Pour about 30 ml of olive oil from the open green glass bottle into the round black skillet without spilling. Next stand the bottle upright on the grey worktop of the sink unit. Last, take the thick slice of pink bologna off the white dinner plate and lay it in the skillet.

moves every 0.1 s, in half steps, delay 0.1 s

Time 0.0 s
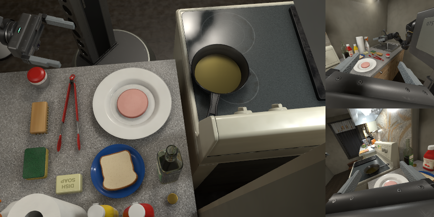C567 R441661362598507482481504402110e337694409 L519649456430507429432525569110e563678560

hold
R503500497
R509500495500502500500
R523500484501506501500
R542500474503510503500
R561500459505512506500
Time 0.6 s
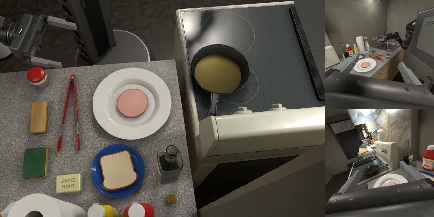C567 R444661360598508479479505402110e339694404 L519649456430507429432525569110e563678560

R577500450507516507500
R587500443505520509500
R594500439505522509500
R592502438507522507500
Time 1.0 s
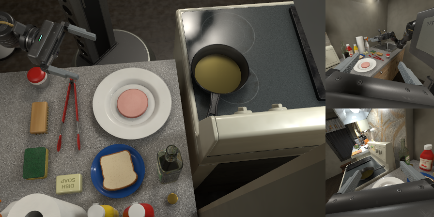C567 R458661352595513470469507405110e347691390 L519649456430507429432525569110e563678560

R591502439507522507500
R588504442507522507500
R584506443505522509500
R572514451507526510500e606498455
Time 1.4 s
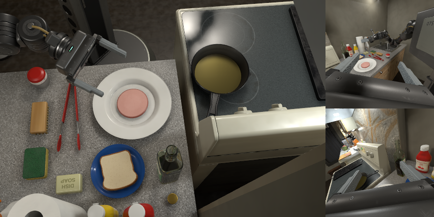C567 R476662339588519457455509411110e365687372 L519649456430507429432525569110e563678560

R559524458510528510500
R548534466511532512500
R538540470511534512500
R532542473510534513500
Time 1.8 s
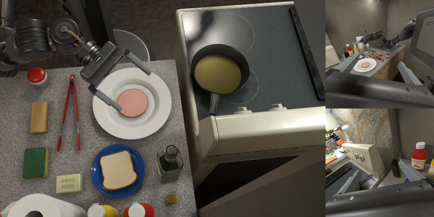C567 R489667330577528443438511422110e384687366 L519649456430507429432525569110e563678560

R528544474511534514500
R528544474511536514500
R529542475511536512500
R529546475511534512500
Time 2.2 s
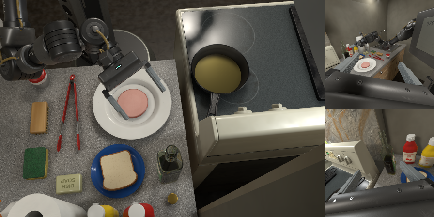C567 R495675324558539429421509440110e402688364 L519649456430507429432525569110e563678560

R528546477512534513500
R526544478511534514500
R526542481510534513500
R522536482508530512500
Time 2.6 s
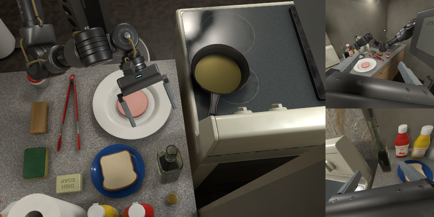C567 R500684320536549421408505461110e419689367 L519649456430507429432525569110e563678560

R517530486508524509500
R513520490505518506500
R507512493503512503500
R503506497
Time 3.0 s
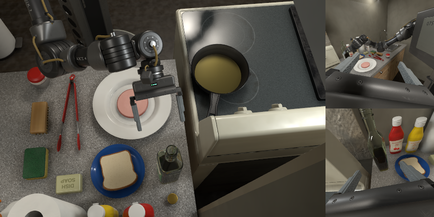C567 R504690317518555419402501478110e428685367 L519649456430507429432525569110e563678560

hold
hold
R500500500
R502504493
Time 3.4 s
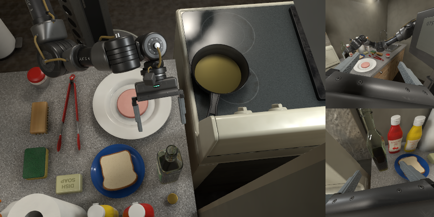C567 R505691316516556418402500481110e429684367 L519649456430507429432525569110e563678560

R503508483
R508518465501498501500
R512528445501496501500
R513536430
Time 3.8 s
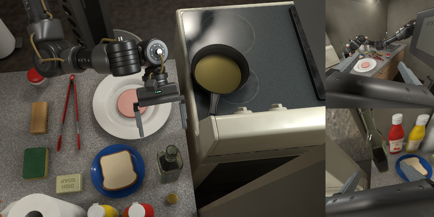C567 R506694312517556419402500480110e428680364 L519649456430507429432525569110e563678560

R512538423501496499500
R514536424
R513528433500496500500
R513518447
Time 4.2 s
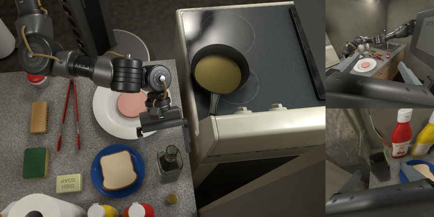C567 R509702295518556419402500478110e427664355 L519649456430507429432525569110e563678560

R511512456
R508508473
R505506485
hold
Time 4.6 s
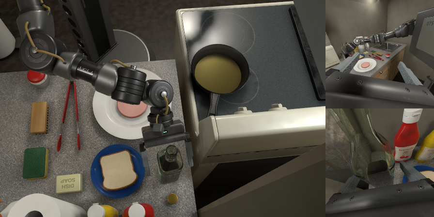C567 R510704289519556419403500477110e429662355 L519649456430507429432525569110e563678560

hold
hold
R500500500499500499460
R500500500499500499460
R500500500500500500460
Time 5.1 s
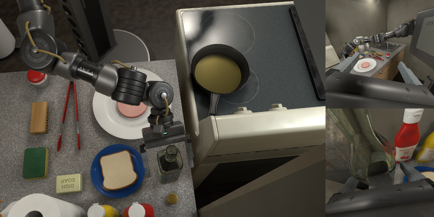C567 R511704288519556419403500477109e429662355 L519649456430507429432525569110e563678560

R500498500500500500460
R500498500500500500460
R500498500500500500460
R500500500500500500490
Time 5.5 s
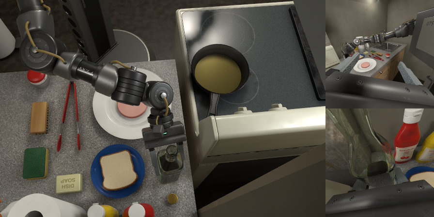C567 R511704288519556419403500477061e429662355 L519649456430507429432525569110e563678560

R500500500500500500490
R500500500500500500490
hold
hold
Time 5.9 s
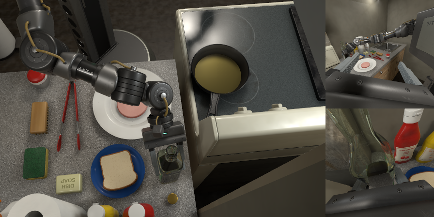C567 R511704288519556419403500477062e429662355 L519649456430507429432525569110e563678560

hold
hold
R499494501
R500488503
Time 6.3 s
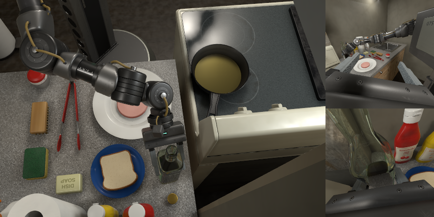C567 R511704288519556419403500477062e429662355 L519649456430507429432525569110e563678560

R497474508
R497456517500496500500
R492446532500490500500
R489442549499482499500
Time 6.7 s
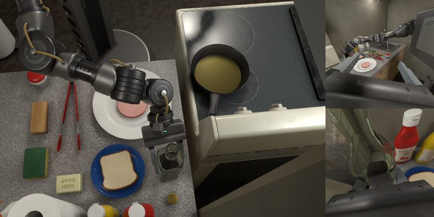C567 R510700289519556420403500476062e428661354 L519650456430507429432525569110e563678560

R482450566499474499500
R481458579499468499500
R480464584499466501500
R486468584496466504500
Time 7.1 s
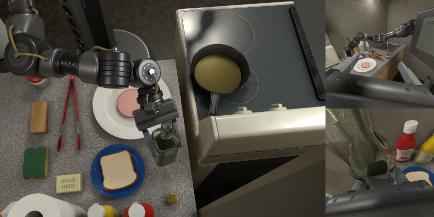C567 R507690303535556425409500458062e416664353 L519650456430507429432525569110e563678560

R499478581490470510500
R512488574487474515500
R526494563481480521500
R536498556477484525500
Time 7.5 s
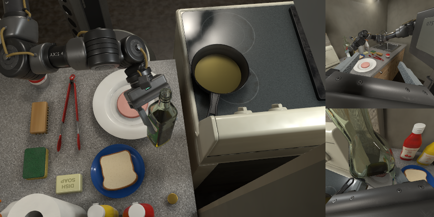C567 R506687317544555429419492442062e414665353 L519649456430507429432525569110e563678560

R542502554474486527500
R544502555474486527500e578528534
R544502552474488527500e576554546
R542504554474488527500e568564554
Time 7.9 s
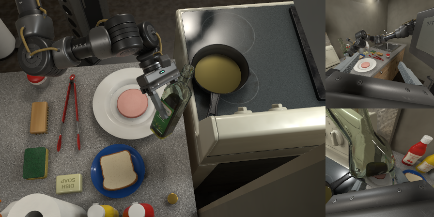C567 R514688327542551425429467438062e428667357 L519650456430507429432525569110e563678560

R541504552474488527500e557548548
R541504552474488527500e544524535
R537504548474490527500e538506522
R533508543474490527500e536496515
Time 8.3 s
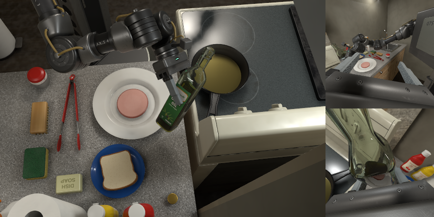C567 R524690339539544419445441441062e441676367 L519649456430507429432525569110e563678560

R524512532472492526500e532484508
R518516522471494525500e527478502
R507520510469496526500e520474498
R501524504469498526500e516476496
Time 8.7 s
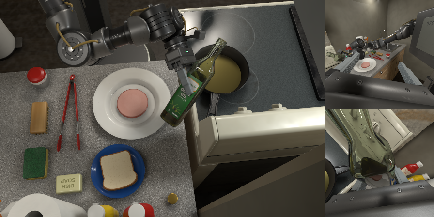C567 R529692344536536414458424451062e446674368 L519650456430507429432525569110e563678560

R496526498469500526500e518478499
R493528496469500526500
R493526496469500526500
R492526494471500525500
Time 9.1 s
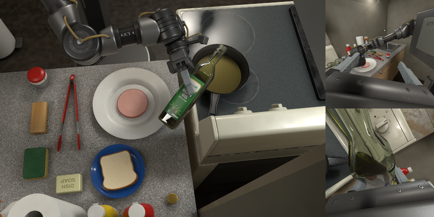C567 R528699343531522407476408470062e451669369 L519649456430507429432525569110e563678560

R493524496474500522500
R493516493478500518500
R494508497486500511500
R496504498491500505500
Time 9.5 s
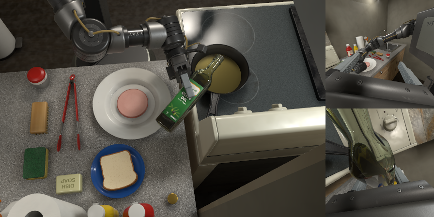C567 R527703342529511405488402485062e455668371 L519650456430507429432525569110e563678560

hold
R499498501497500503500
hold
hold
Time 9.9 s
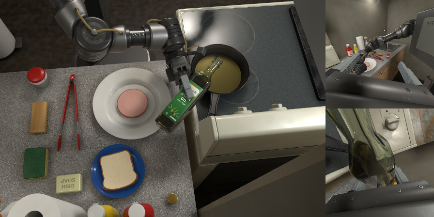C567 R527704342529508405491401488062e455668372 L519650456430507429432525569110e563678560

hold
hold
hold
R497494503
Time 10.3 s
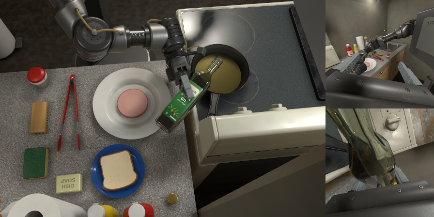C567 R527705342529508405491401489062e455668372 L519650456430507429432525569110e563678560

hold
hold
hold
hold
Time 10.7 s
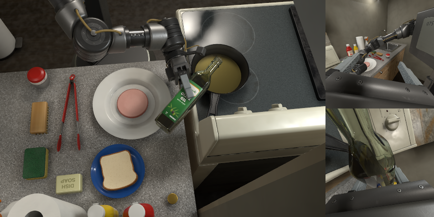C567 R527704342529509405491401488062e455668372 L519650456430507429432525569110e563678560

hold
hold
hold
hold
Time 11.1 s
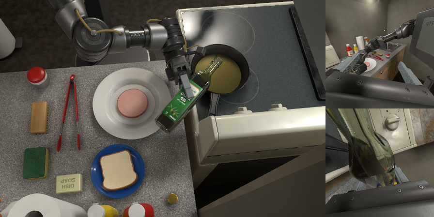C567 R527704342529508405491401489062e455668372 L519650456430507429432525569110e563678560

hold
hold
hold
hold
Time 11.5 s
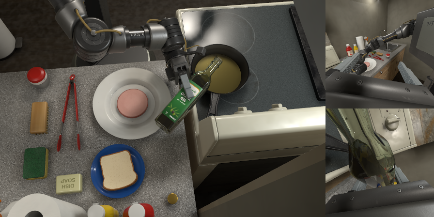C567 R527704342529509405491401489062e455668372 L519650456430507429432525569110e563678560

hold
hold
hold
hold
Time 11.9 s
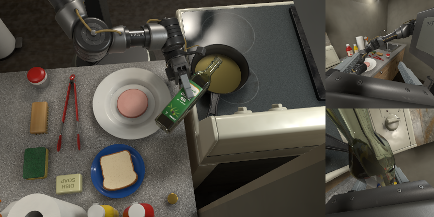C567 R527704342529508405491401489062e455668372 L519650456430507429432525569110e563678560

hold
hold
hold
hold
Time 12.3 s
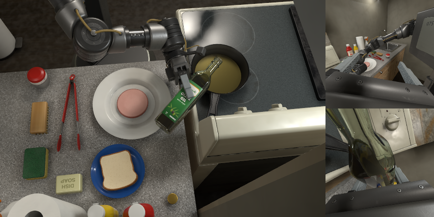C567 R527704342529508405491401489062e455668372 L519650456430507429432525569110e563678560

hold
hold
hold
hold
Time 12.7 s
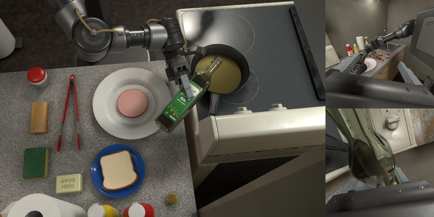C567 R527704342529508405491401489062e455668372 L519650456430507429432525569110e563678560

hold
hold
hold
hold
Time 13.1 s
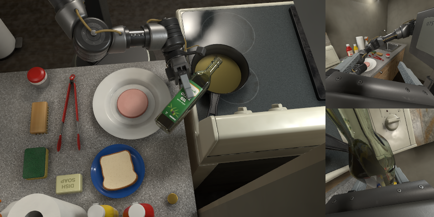C567 R527704342529508405491401489062e455668372 L519650456430507429432525569110e563678560

hold
R499496501494500503500
R497496500490500507500
R497498500487500510500
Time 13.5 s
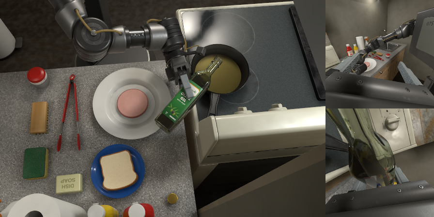C567 R527704342529507404492401490062e456668372 L519650456430507429432525569110e563678560

R497498500486500511500e506494503
R499498501487500510500
hold
R499498501496500504500
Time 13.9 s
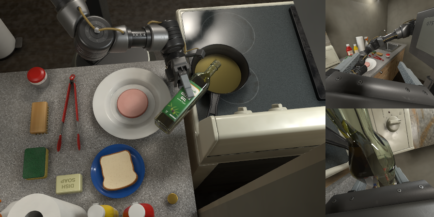C567 R526705342528501404498400498062e456667373 L519649456430507429432525569110e563678560

R500496500
hold
hold
hold
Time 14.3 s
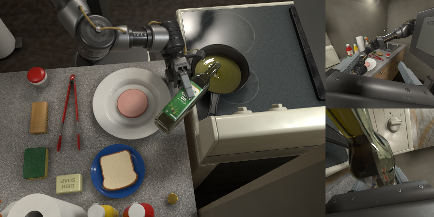C567 R526705341528501404500400499062e457667373 L519650456430507429432525569110e563678560

hold
hold
hold
R499496501
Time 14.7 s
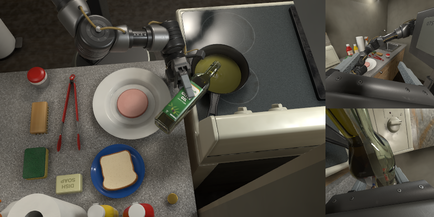C567 R526705341528501404500400499062e457667373 L519650456430507429432525569110e563678560

hold
hold
hold
hold
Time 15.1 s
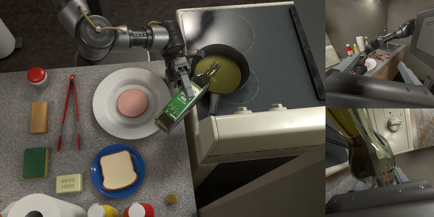C567 R526705342528501404500400499062e457667373 L519650456430507429432525569110e563678560

R499496501500500497500
R500494503509500492500
R500492503517500484500
R500492503515500486500
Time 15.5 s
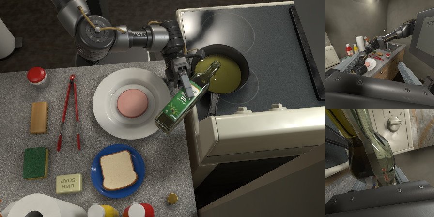C567 R526705342528504404496400495062e456667372 L519650456430507429432525569110e563678560

R500496503507500493500
hold
hold
hold
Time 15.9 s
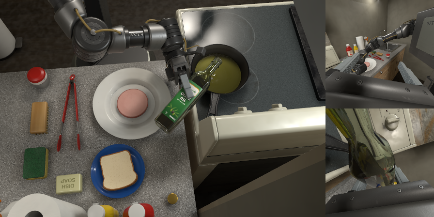C567 R527704342528508404491401489062e455667371 L519650456430507429432525569110e563678560

hold
hold
hold
hold
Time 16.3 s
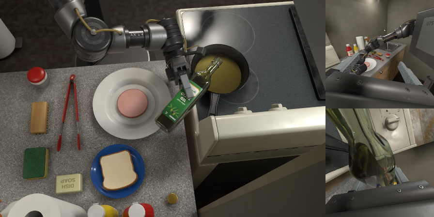C567 R527704342528508404491401489062e455667371 L519650456430507429432525569110e563678560

hold
hold
hold
hold
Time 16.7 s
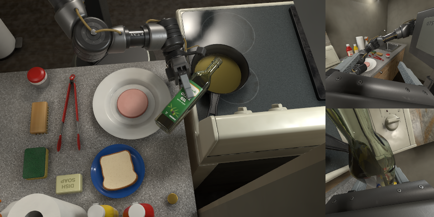C567 R527704342528508404491401489062e455667371 L519650456430507429432525569110e563678560

hold
hold
hold
hold
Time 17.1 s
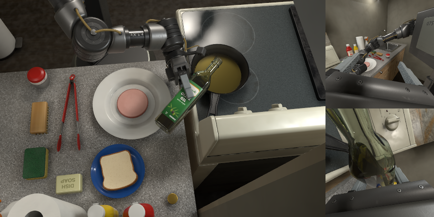C567 R527704342528508404491401489062e455667371 L519650456430507429432525569110e563678560

hold
hold
hold
hold
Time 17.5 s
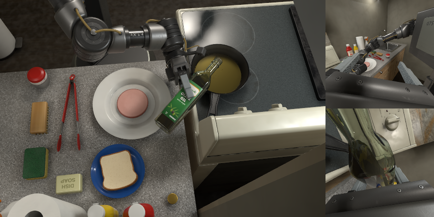C567 R527704342528508404491401489062e455667371 L519650456430507429432525569110e563678560

hold
hold
hold
hold
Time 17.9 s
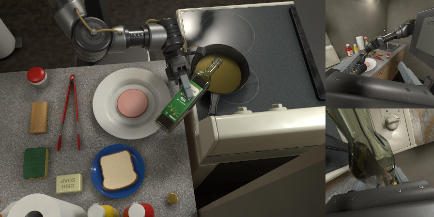C567 R527704342528508404491401489062e455667371 L519650456430507429432525569110e563678560

hold
hold
hold
hold
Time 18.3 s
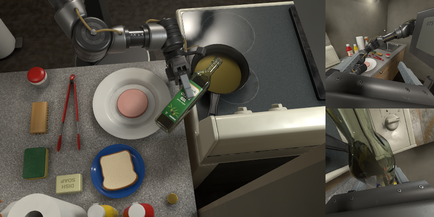C567 R527704342528508404491401489062e455667371 L519650456430507429432525569110e563678560

hold
hold
hold
R499494501501500499500
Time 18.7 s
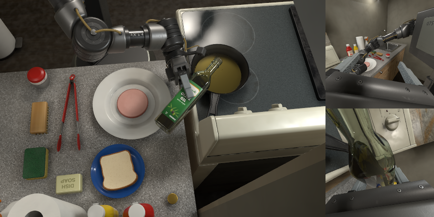C567 R527704342528508404491401489062e455667371 L519650456430507429432525569110e563678560

R500490503504500496500
R503482506512500489500
R504476507517500484500
R505472509523500481500
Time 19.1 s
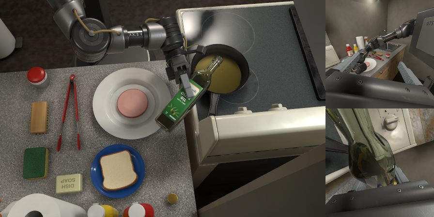C567 R527703342529511405488402485062e454667370 L519650456430507429432525569110e563678560

R504468510526500478500
R504466510528500477500
R504464507526500475500
R503466506526500475500
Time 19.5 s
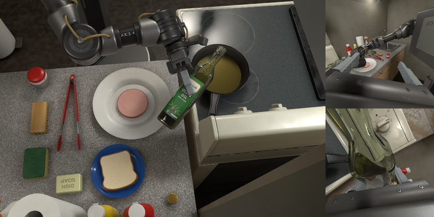C567 R528698344531525408473410467062e449669368 L519650456430507429432525569110e563678560

R500468503526500475500
R493470496526502475500
R485474487526504475500
R477480475525506474500
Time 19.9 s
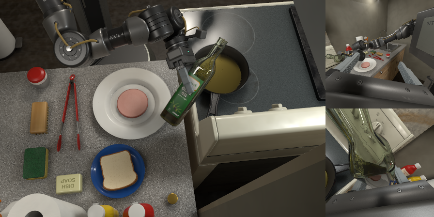C567 R528691344537538415456427448062e441675366 L519650456430507429432525569110e563678560

R467484465525508474500
R460486458522510474500
R458490455522512474500
R458490455522512474500
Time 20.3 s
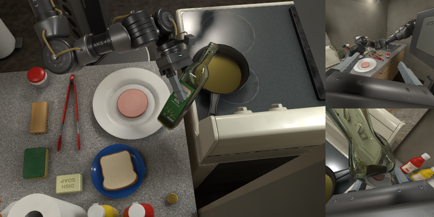C567 R523689338540545420443444440062e434678365 L519650456430507429432525569110e563678560

R458488455523512472500
R458490455523512472500
R458488455522512474500
R458488455523512475500e477538519
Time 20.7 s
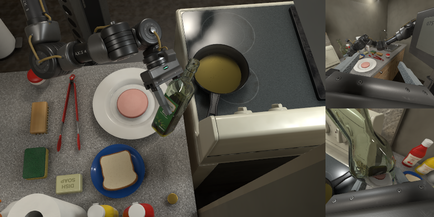C567 R513688327543551426428471438062e422684364 L519650456430507429432525569110e563678560

R459490453523512475500e484536521
R468494448522516477500e484520507
R478496441516520479500
R492506433509526486500
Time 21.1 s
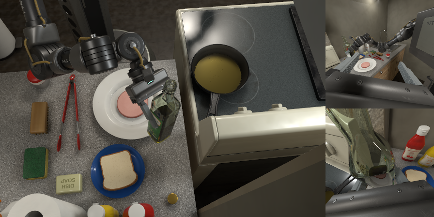C567 R507687318546555430420491441062e420689367 L519650456430507429432525569110e563678560

R505514424504532493500
R514520418501536499500
R518524417500536500500
R516530427499532499500
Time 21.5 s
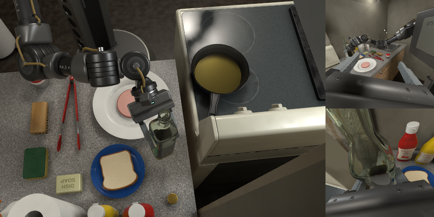C567 R508691301532556424408500461062e420676359 L519649456430507429432525569110e563678560

R515534440499526499500
R508538459500518500500
R504536477
R502530493
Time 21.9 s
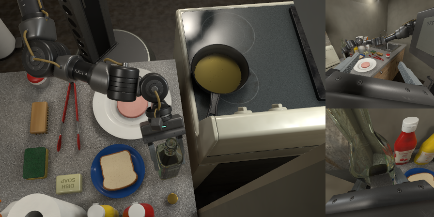C567 R510698289520556419403500476062e426671358 L519650456430507429432525569110e563678560

R501520499
R501510501
R500502503
hold
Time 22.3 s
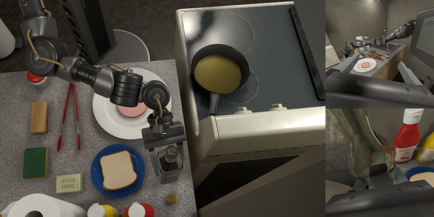C567 R511704288519556419403500477062e427671359 L519649456430507429432525569110e563678560

hold
hold
R499500501500500500534
hold
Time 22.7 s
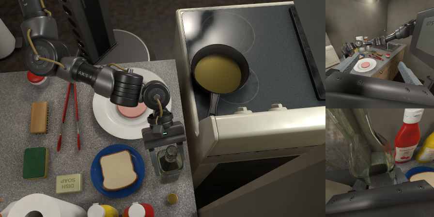C567 R511704288519556419403500477062e427671359 L519650456430507429432525569110e563678560

hold
hold
hold
hold
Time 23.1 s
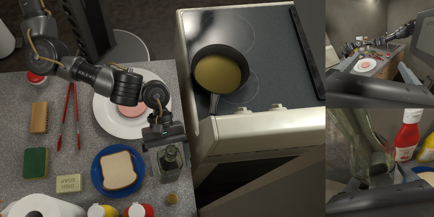C567 R510704288519556419403500477096e427671359 L519649456430507429432525569110e563678560

R498498504
R495496513
R492490529
R488482552
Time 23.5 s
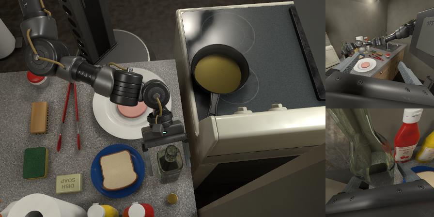C567 R510703290519556419403500477096e426673359 L519650456430507429432525569110e563678560

R485472575500500500487
R479464591
R477460596500502500460
R477464593
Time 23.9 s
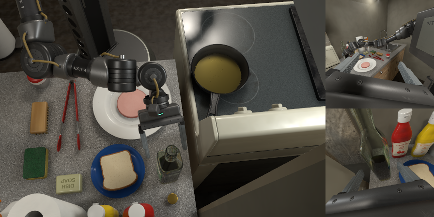C567 R507697305520556419403500477080e421680362 L519649456430507429432525569110e563678560

R482472574500500500473
R487482548
R494490525
R497498508501502501500
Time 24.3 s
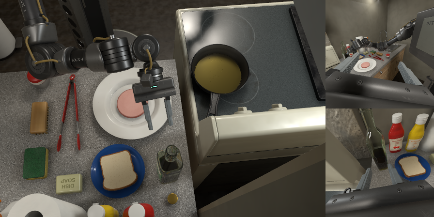C567 R503692318520556419403500476046e421687366 L519649456430507429432525569110e563678560

hold
R500500500
hold
hold
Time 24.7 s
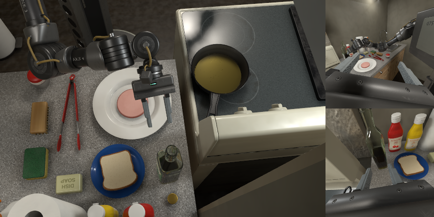C567 R503692319519556419403500477046e422687366 L519649456430507429432525569110e563678560

hold
hold
R503502500
hold
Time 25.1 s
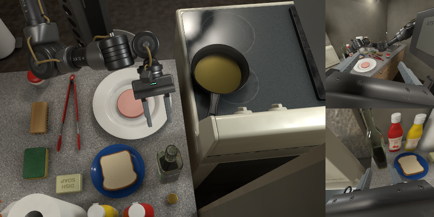C567 R503692319519556419403500477046e422687366 L519649456430507429432525569110e563678560

hold
hold
hold
R499496499497496500500
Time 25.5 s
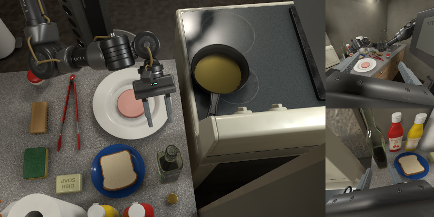C567 R504692319519556419403500477046e422687366 L519649456430507429432525569110e563678560

R501488499493490498500
R503480500486482497500
R503474506482470495500
R497478517482460498500
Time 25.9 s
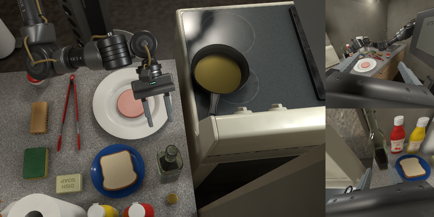C567 R504690319524552418404500471046e418685364 L519650456430507429432525569110e563678560

R488492531486452502500e415454462
R473514547491448508500e404440462
R453536561498446516500e394430466
R431560573508448523500e393432477
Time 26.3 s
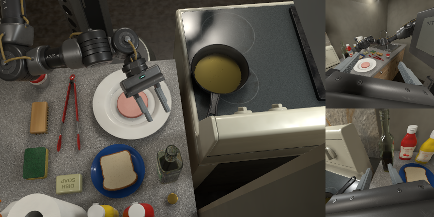C567 R502688324548544424418494444046e402675356 L519649456430507429432525569110e563678560

R407574579516452529500e396430485
R390580579522462532500e404430491
R386574571524472532500e418438497
R398562560522480529500e435448501
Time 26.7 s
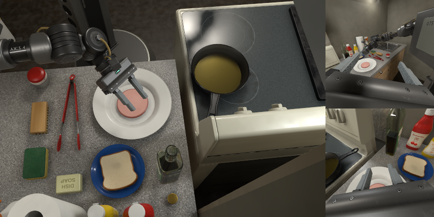C567 R482704341560561449443487419046e377658353 L519649456430507429432525569110e563678560

R421544544518486522500
R451526527512492513500
R480512511
hold
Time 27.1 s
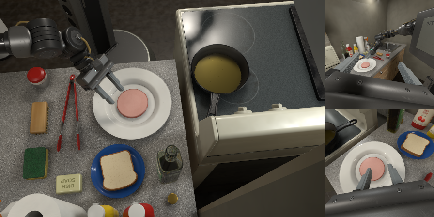C567 R468711349556573460452489413046e370654354 L519649456430507429432525569110e563678560

hold
hold
hold
R504506496499500501500
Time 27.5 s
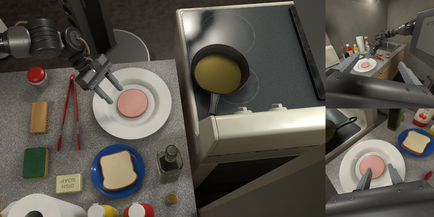C567 R468711349555574461452490413046e370654354 L519649456430507429432525569110e563678560

R512518492497500503500
R523536484493500504500
R533550477491500505500
R535556476491500505500
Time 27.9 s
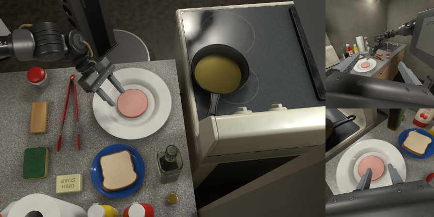C567 R470715347554574459452487413046e372656354 L519649456430507429432525569110e563678560

R532554478491500505500
R519542485
R507530493496500501500
R501516499
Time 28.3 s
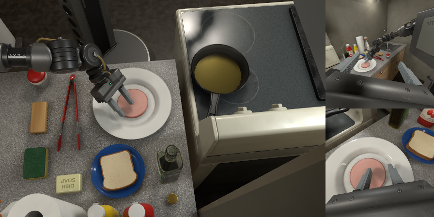C567 R477726343551573456453481414046e378665355 L519649456430507429432525569110e563678560

R501510501497500500500
hold
hold
hold
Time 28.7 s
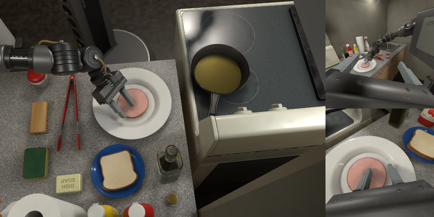C567 R477727343552572454453480414046e378666355 L519649456430507429432525569110e563678560

hold
hold
R495506494
R490506487
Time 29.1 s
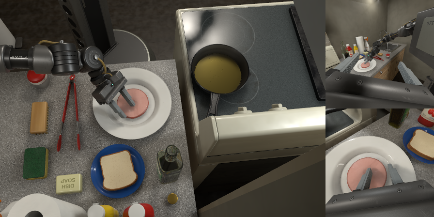C567 R477727343552572454453480414046e378666355 L519649456430507429432525569110e563678560

R487504477497500503500
R483504470
R478504465497500503500
R477504464497500503500
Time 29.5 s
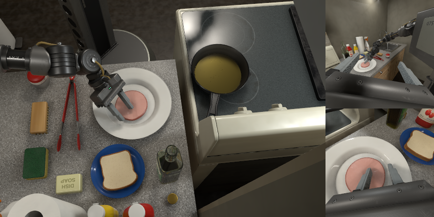C567 R475727338552572454453479414046e375664355 L519649457430507429432525569110e563678560

R480504464
R480504464497500503500
R483504470
R485506475498502504500
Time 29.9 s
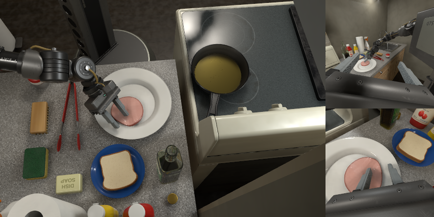C567 R471727332551572453453477414046e371662356 L519649457430507429432525569110e563678560

hold
hold
R496504496497500503500
hold
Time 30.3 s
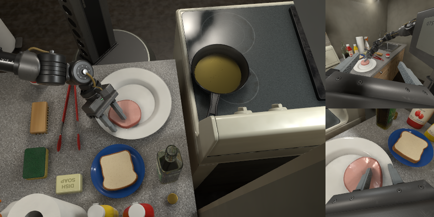C567 R470727330551572453453477415046e371661356 L519649456430507429432525569110e563678560

hold
hold
R499506499501500501484
R500508503503500500475
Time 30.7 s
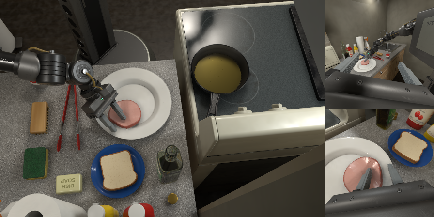C567 R470727330551572452453476415046e371661356 L519649456430507429432525569110e563678560

R501508504
R501508504499502501484
R503508506494502505500
R504508510493500507493
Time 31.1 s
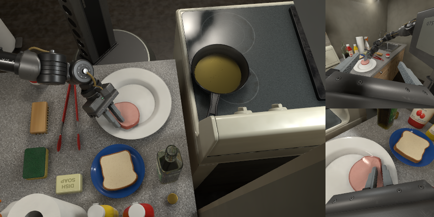C567 R471727332551572453453478415013e372662356 L519649456430507429432525569110e563678560

R505508511494500505500
R504506507
R503506506500500500503
R500504503
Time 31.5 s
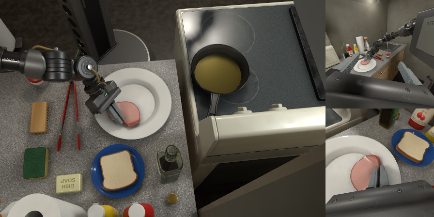C567 R472728333549571450453473416004e374664356 L519649456430507429432525569110e563678560

hold
R499504501501500501497
hold
hold
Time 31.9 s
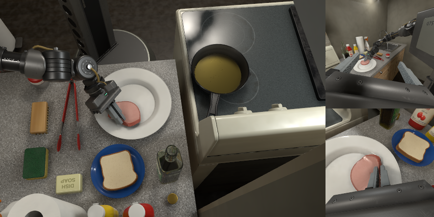C567 R472728334549571450453473416005e373664356 L519649456430507429432525569110e563678560

R500500500500500500506
hold
hold
hold
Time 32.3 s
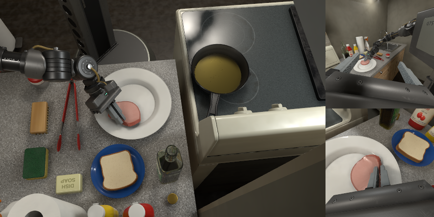C567 R472728334549571450453473416007e374664356 L519649456430507429432525569110e563678560

hold
R500500500504500499497
R499498501509500497500
R499492501516500493500
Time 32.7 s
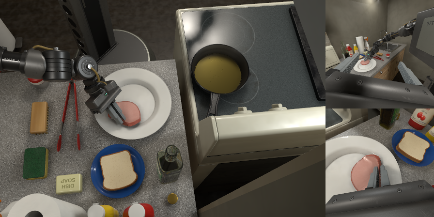C567 R472728334550572451453475415002e373663356 L519649456430507429432525569110e563678560

R501486501520500489506
R501488501516500491500
hold
R499498501501498499497
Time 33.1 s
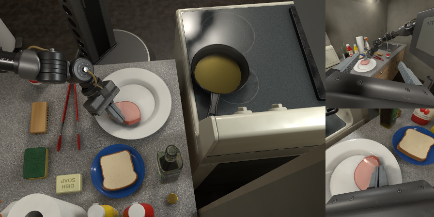C567 R472726334554574459452487413007e371661355 L519649456430507429432525569110e563678560

hold
R500500500500500500500
R500500500500500500505
hold
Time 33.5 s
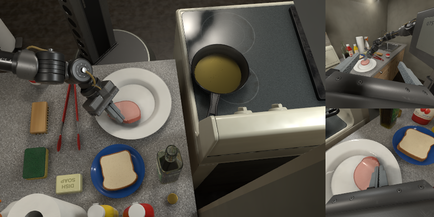C567 R472726334554573459452487413001e371661355 L519649456430507429432525569110e563678560

R500494500506500497500
R500484503519500491497
R503474503529500484500
R503466506533500483500
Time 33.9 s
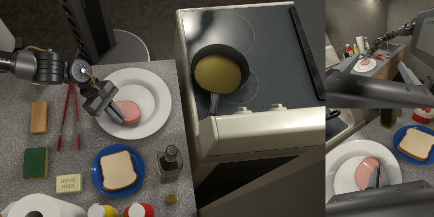C567 R472725334556574463452493413005e370659355 L519649456430507429432525569110e563678560

R504456510532500484506
R505442514527500485500
R508428517522500488500
R509416516514500492500
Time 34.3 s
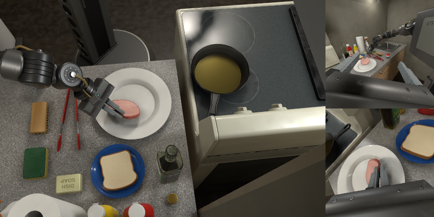C567 R473716336565573479452517414005e366654355 L519649456430507429432525569110e563678560

R511412514509498495500
R518416516
R532432522
R554454534499496501500
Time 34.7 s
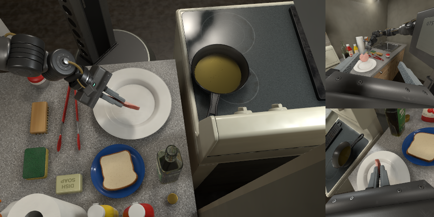C567 R476698340568572485454526415005e368648353 L519649456430507429432525569110e563678560

R575474545499492501500
R589490554499492501500
R593496555499492501500
R593498558496492501500
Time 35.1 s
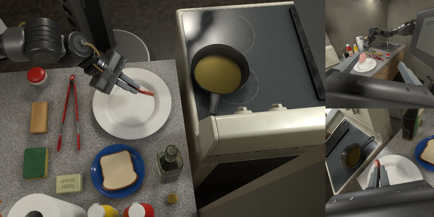C567 R491693348568572487457525413005e386653349 L519649456430507429432525569110e563678560

R592496557496492501500
R592498557497492500500e608508501
R592496557497492500500
R590498555497492500500
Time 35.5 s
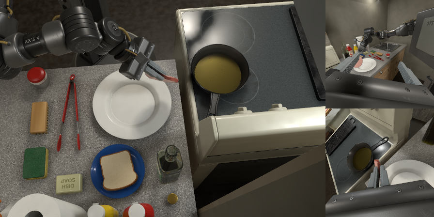C567 R507693358568572489462523410005e403656349 L519649456430507429432525569110e563678560

R592496557499492501500
R592498557499492501500
R593496558497492500500
R592496557497492500500
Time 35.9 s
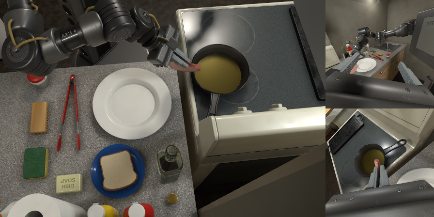C567 R528692371568573492467521408005e429657354 L519649456430507429432525569110e563678560

R590496555497492500500
R592496557497492500500
R587498555497492500500
R580496551497492500500
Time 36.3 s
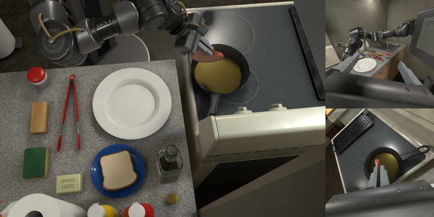C567 R547692382568573495473519406005e448655361 L519649456430507429432525569110e563678560

R567498542499494501500
R543498528499496501500
R522496515
R507498504
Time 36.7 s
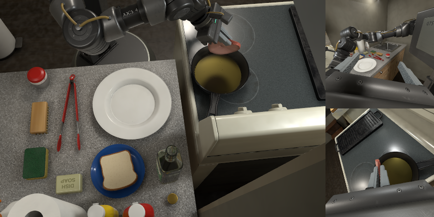C567 R559692389568574496476517404005e457653367 L519650456430507429432525569110e563678560

hold
hold
hold
hold
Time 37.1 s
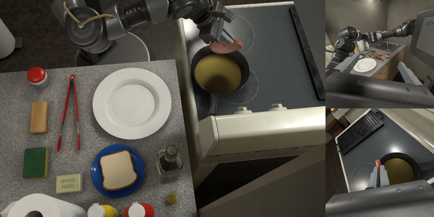C567 R559691390568573496476517404005e458653368 L519649456430507429432525569110e563678560

hold
hold
hold
hold
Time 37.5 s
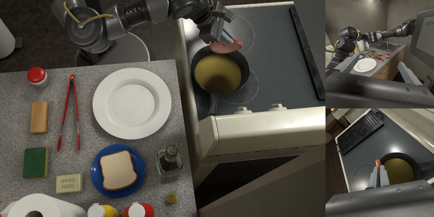C567 R559691390568573496476517404005e458653368 L519649456430507429432525569110e563678560

hold
hold
hold
hold
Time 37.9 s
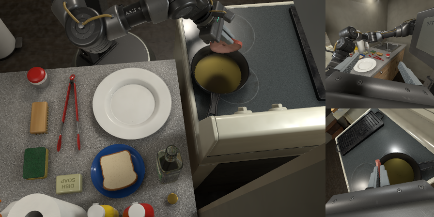C567 R559692390568573496476517404005e458653368 L519649456430507429432525569110e563678560

hold
hold
R500504500
R500512500
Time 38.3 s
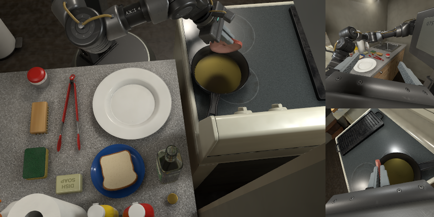C567 R559692390568573496476517404005e458654368 L519649456430507429432525569110e563678560

R497530500
R496544498
R493556493
R495558486501500499500
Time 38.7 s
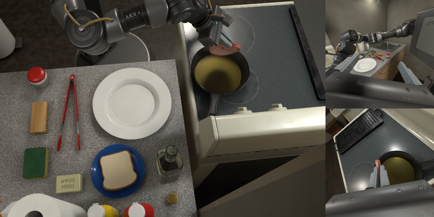C567 R559697390568574496476517404005e456657368 L519649456430507429432525569110e563678560

R492554477503500497500
R490548469
R488538461503500497500
R490538460504500499500
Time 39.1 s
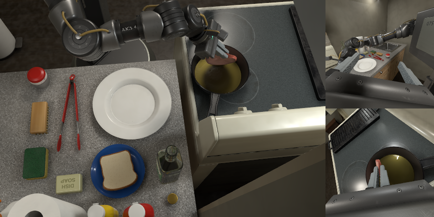C567 R558709384568573497476519405005e450664366 L519649456430507429432525569110e563678560

R490536460
R491540464
R491538470
R492538474497500500500
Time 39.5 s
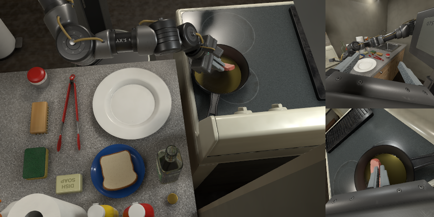C567 R556717377569573499476521405005e446668365 L519649456430507429432525569110e563678560

R495534483496500501500
R498528489496500501500
R500518494
R499510496497500500500
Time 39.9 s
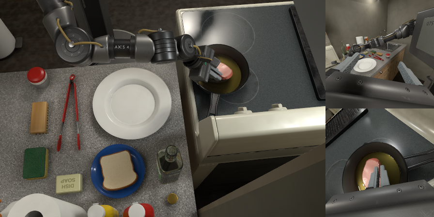C567 R555723373568573497476518405005e445670366 L519649456430507429432525569110e563678560

hold
hold
hold
R499502499500500500515
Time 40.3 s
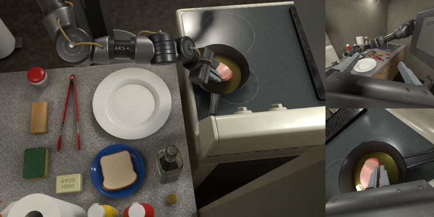C567 R555724373568573496476517404005e445670366 L519649456430507429432525569110e563678560

R499504496
hold
hold
R500494500
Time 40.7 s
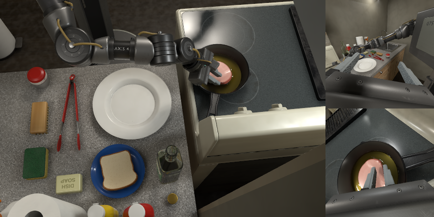C567 R555725372568573496476517404020e445670366 L519649456430507429432525569110e563678560

R499488501500500500503
R499472501
R499458501499500501511
R497436500
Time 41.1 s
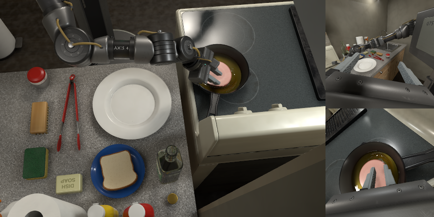C567 R554722373568573496477517404023e445669365 L519649456430507429432525569110e563678560

R494422500496500501518
R489408497491500503500
R486400497487500504518
R486406497487500504500
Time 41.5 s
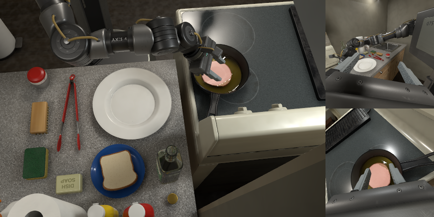C567 R553707372568573494476514404052e446661362 L519649456430507429432525569110e563678560

R487420498489500502504
R492444497
R496466498496500501500
R499486499
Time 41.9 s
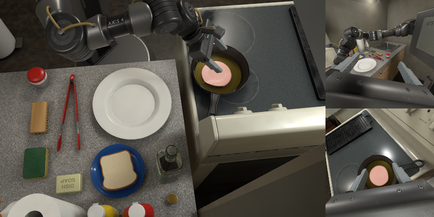C567 R551690372566574488476506403070e448650360 L519649456430507429432525569110e563678560

hold
hold
hold
hold
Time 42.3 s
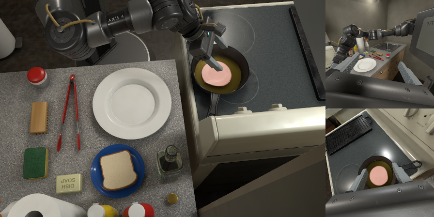C567 R551689372566574488476505403070e448649360 L519649456430507429432525569110e563678560

hold
hold
hold
hold
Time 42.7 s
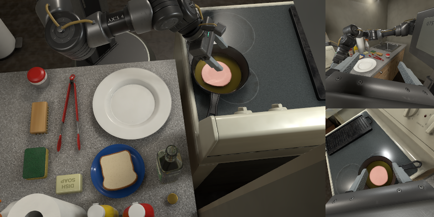C567 R551689372566574488476505403070e448649360 L519649456430507429432525569110e563678560

hold
hold
hold
hold
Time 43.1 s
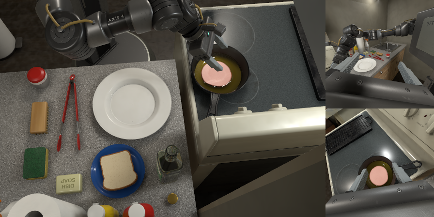C567 R551689372566574488476505403070e448649360 L519649456430507429432525569110e563678560

hold
hold
hold
hold
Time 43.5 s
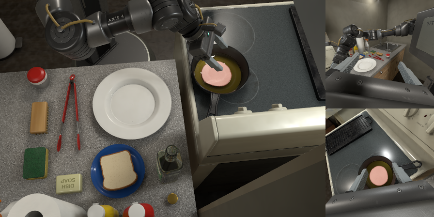C567 R551689372566574488476505403070e448649360 L519649456430507429432525569110e563678560

hold
hold
hold
hold
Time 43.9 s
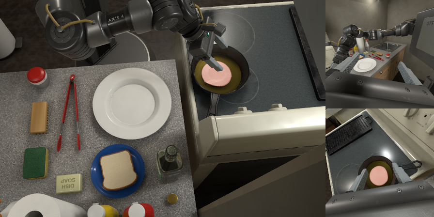C567 R551689372566574488476505403070e448649360 L519649456430507429432525569110e563678560

hold
hold
hold
hold
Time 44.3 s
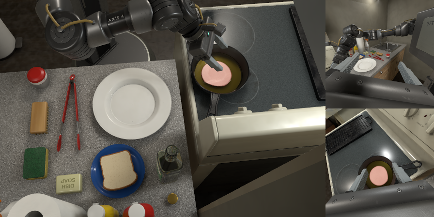C567 R551689372566574488476505403070e448649360 L519649456430507429432525569110e563678560

hold
hold
hold
hold
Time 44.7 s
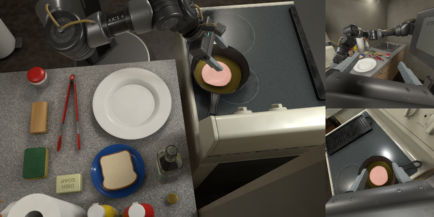C567 R551689372566574488476505403070e448649360 L519649456430507429432525569110e563678560

hold
hold
hold
hold
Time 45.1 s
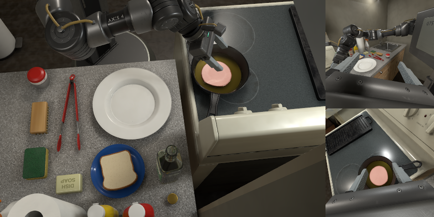C567 R551689372566574488476505403070e448649360 L519649456430507429432525569110e563678560

hold
hold
hold
hold
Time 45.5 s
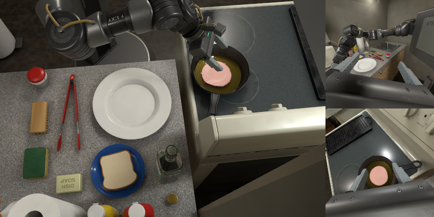C567 R551689372566574488476505403070e448649360 L519649456430507429432525569110e563678560

hold
hold
hold
hold
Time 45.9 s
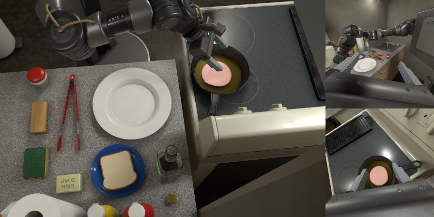C567 R551689372566574488476505403070e448649360 L519649456430507429432525569110e563678560

hold
hold
hold
hold
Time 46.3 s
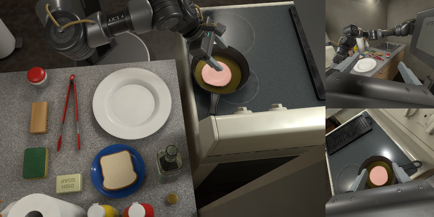C567 R551689372566574488476505403070e448649360 L519649456430507429432525569110e563678560

hold
hold
hold
hold
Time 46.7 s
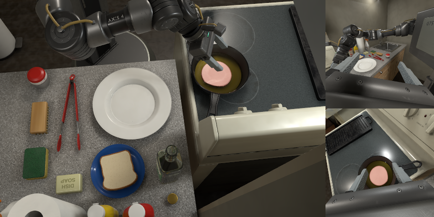C567 R551689372566574488476505403070e448649360 L519649456430507429432525569110e563678560

done
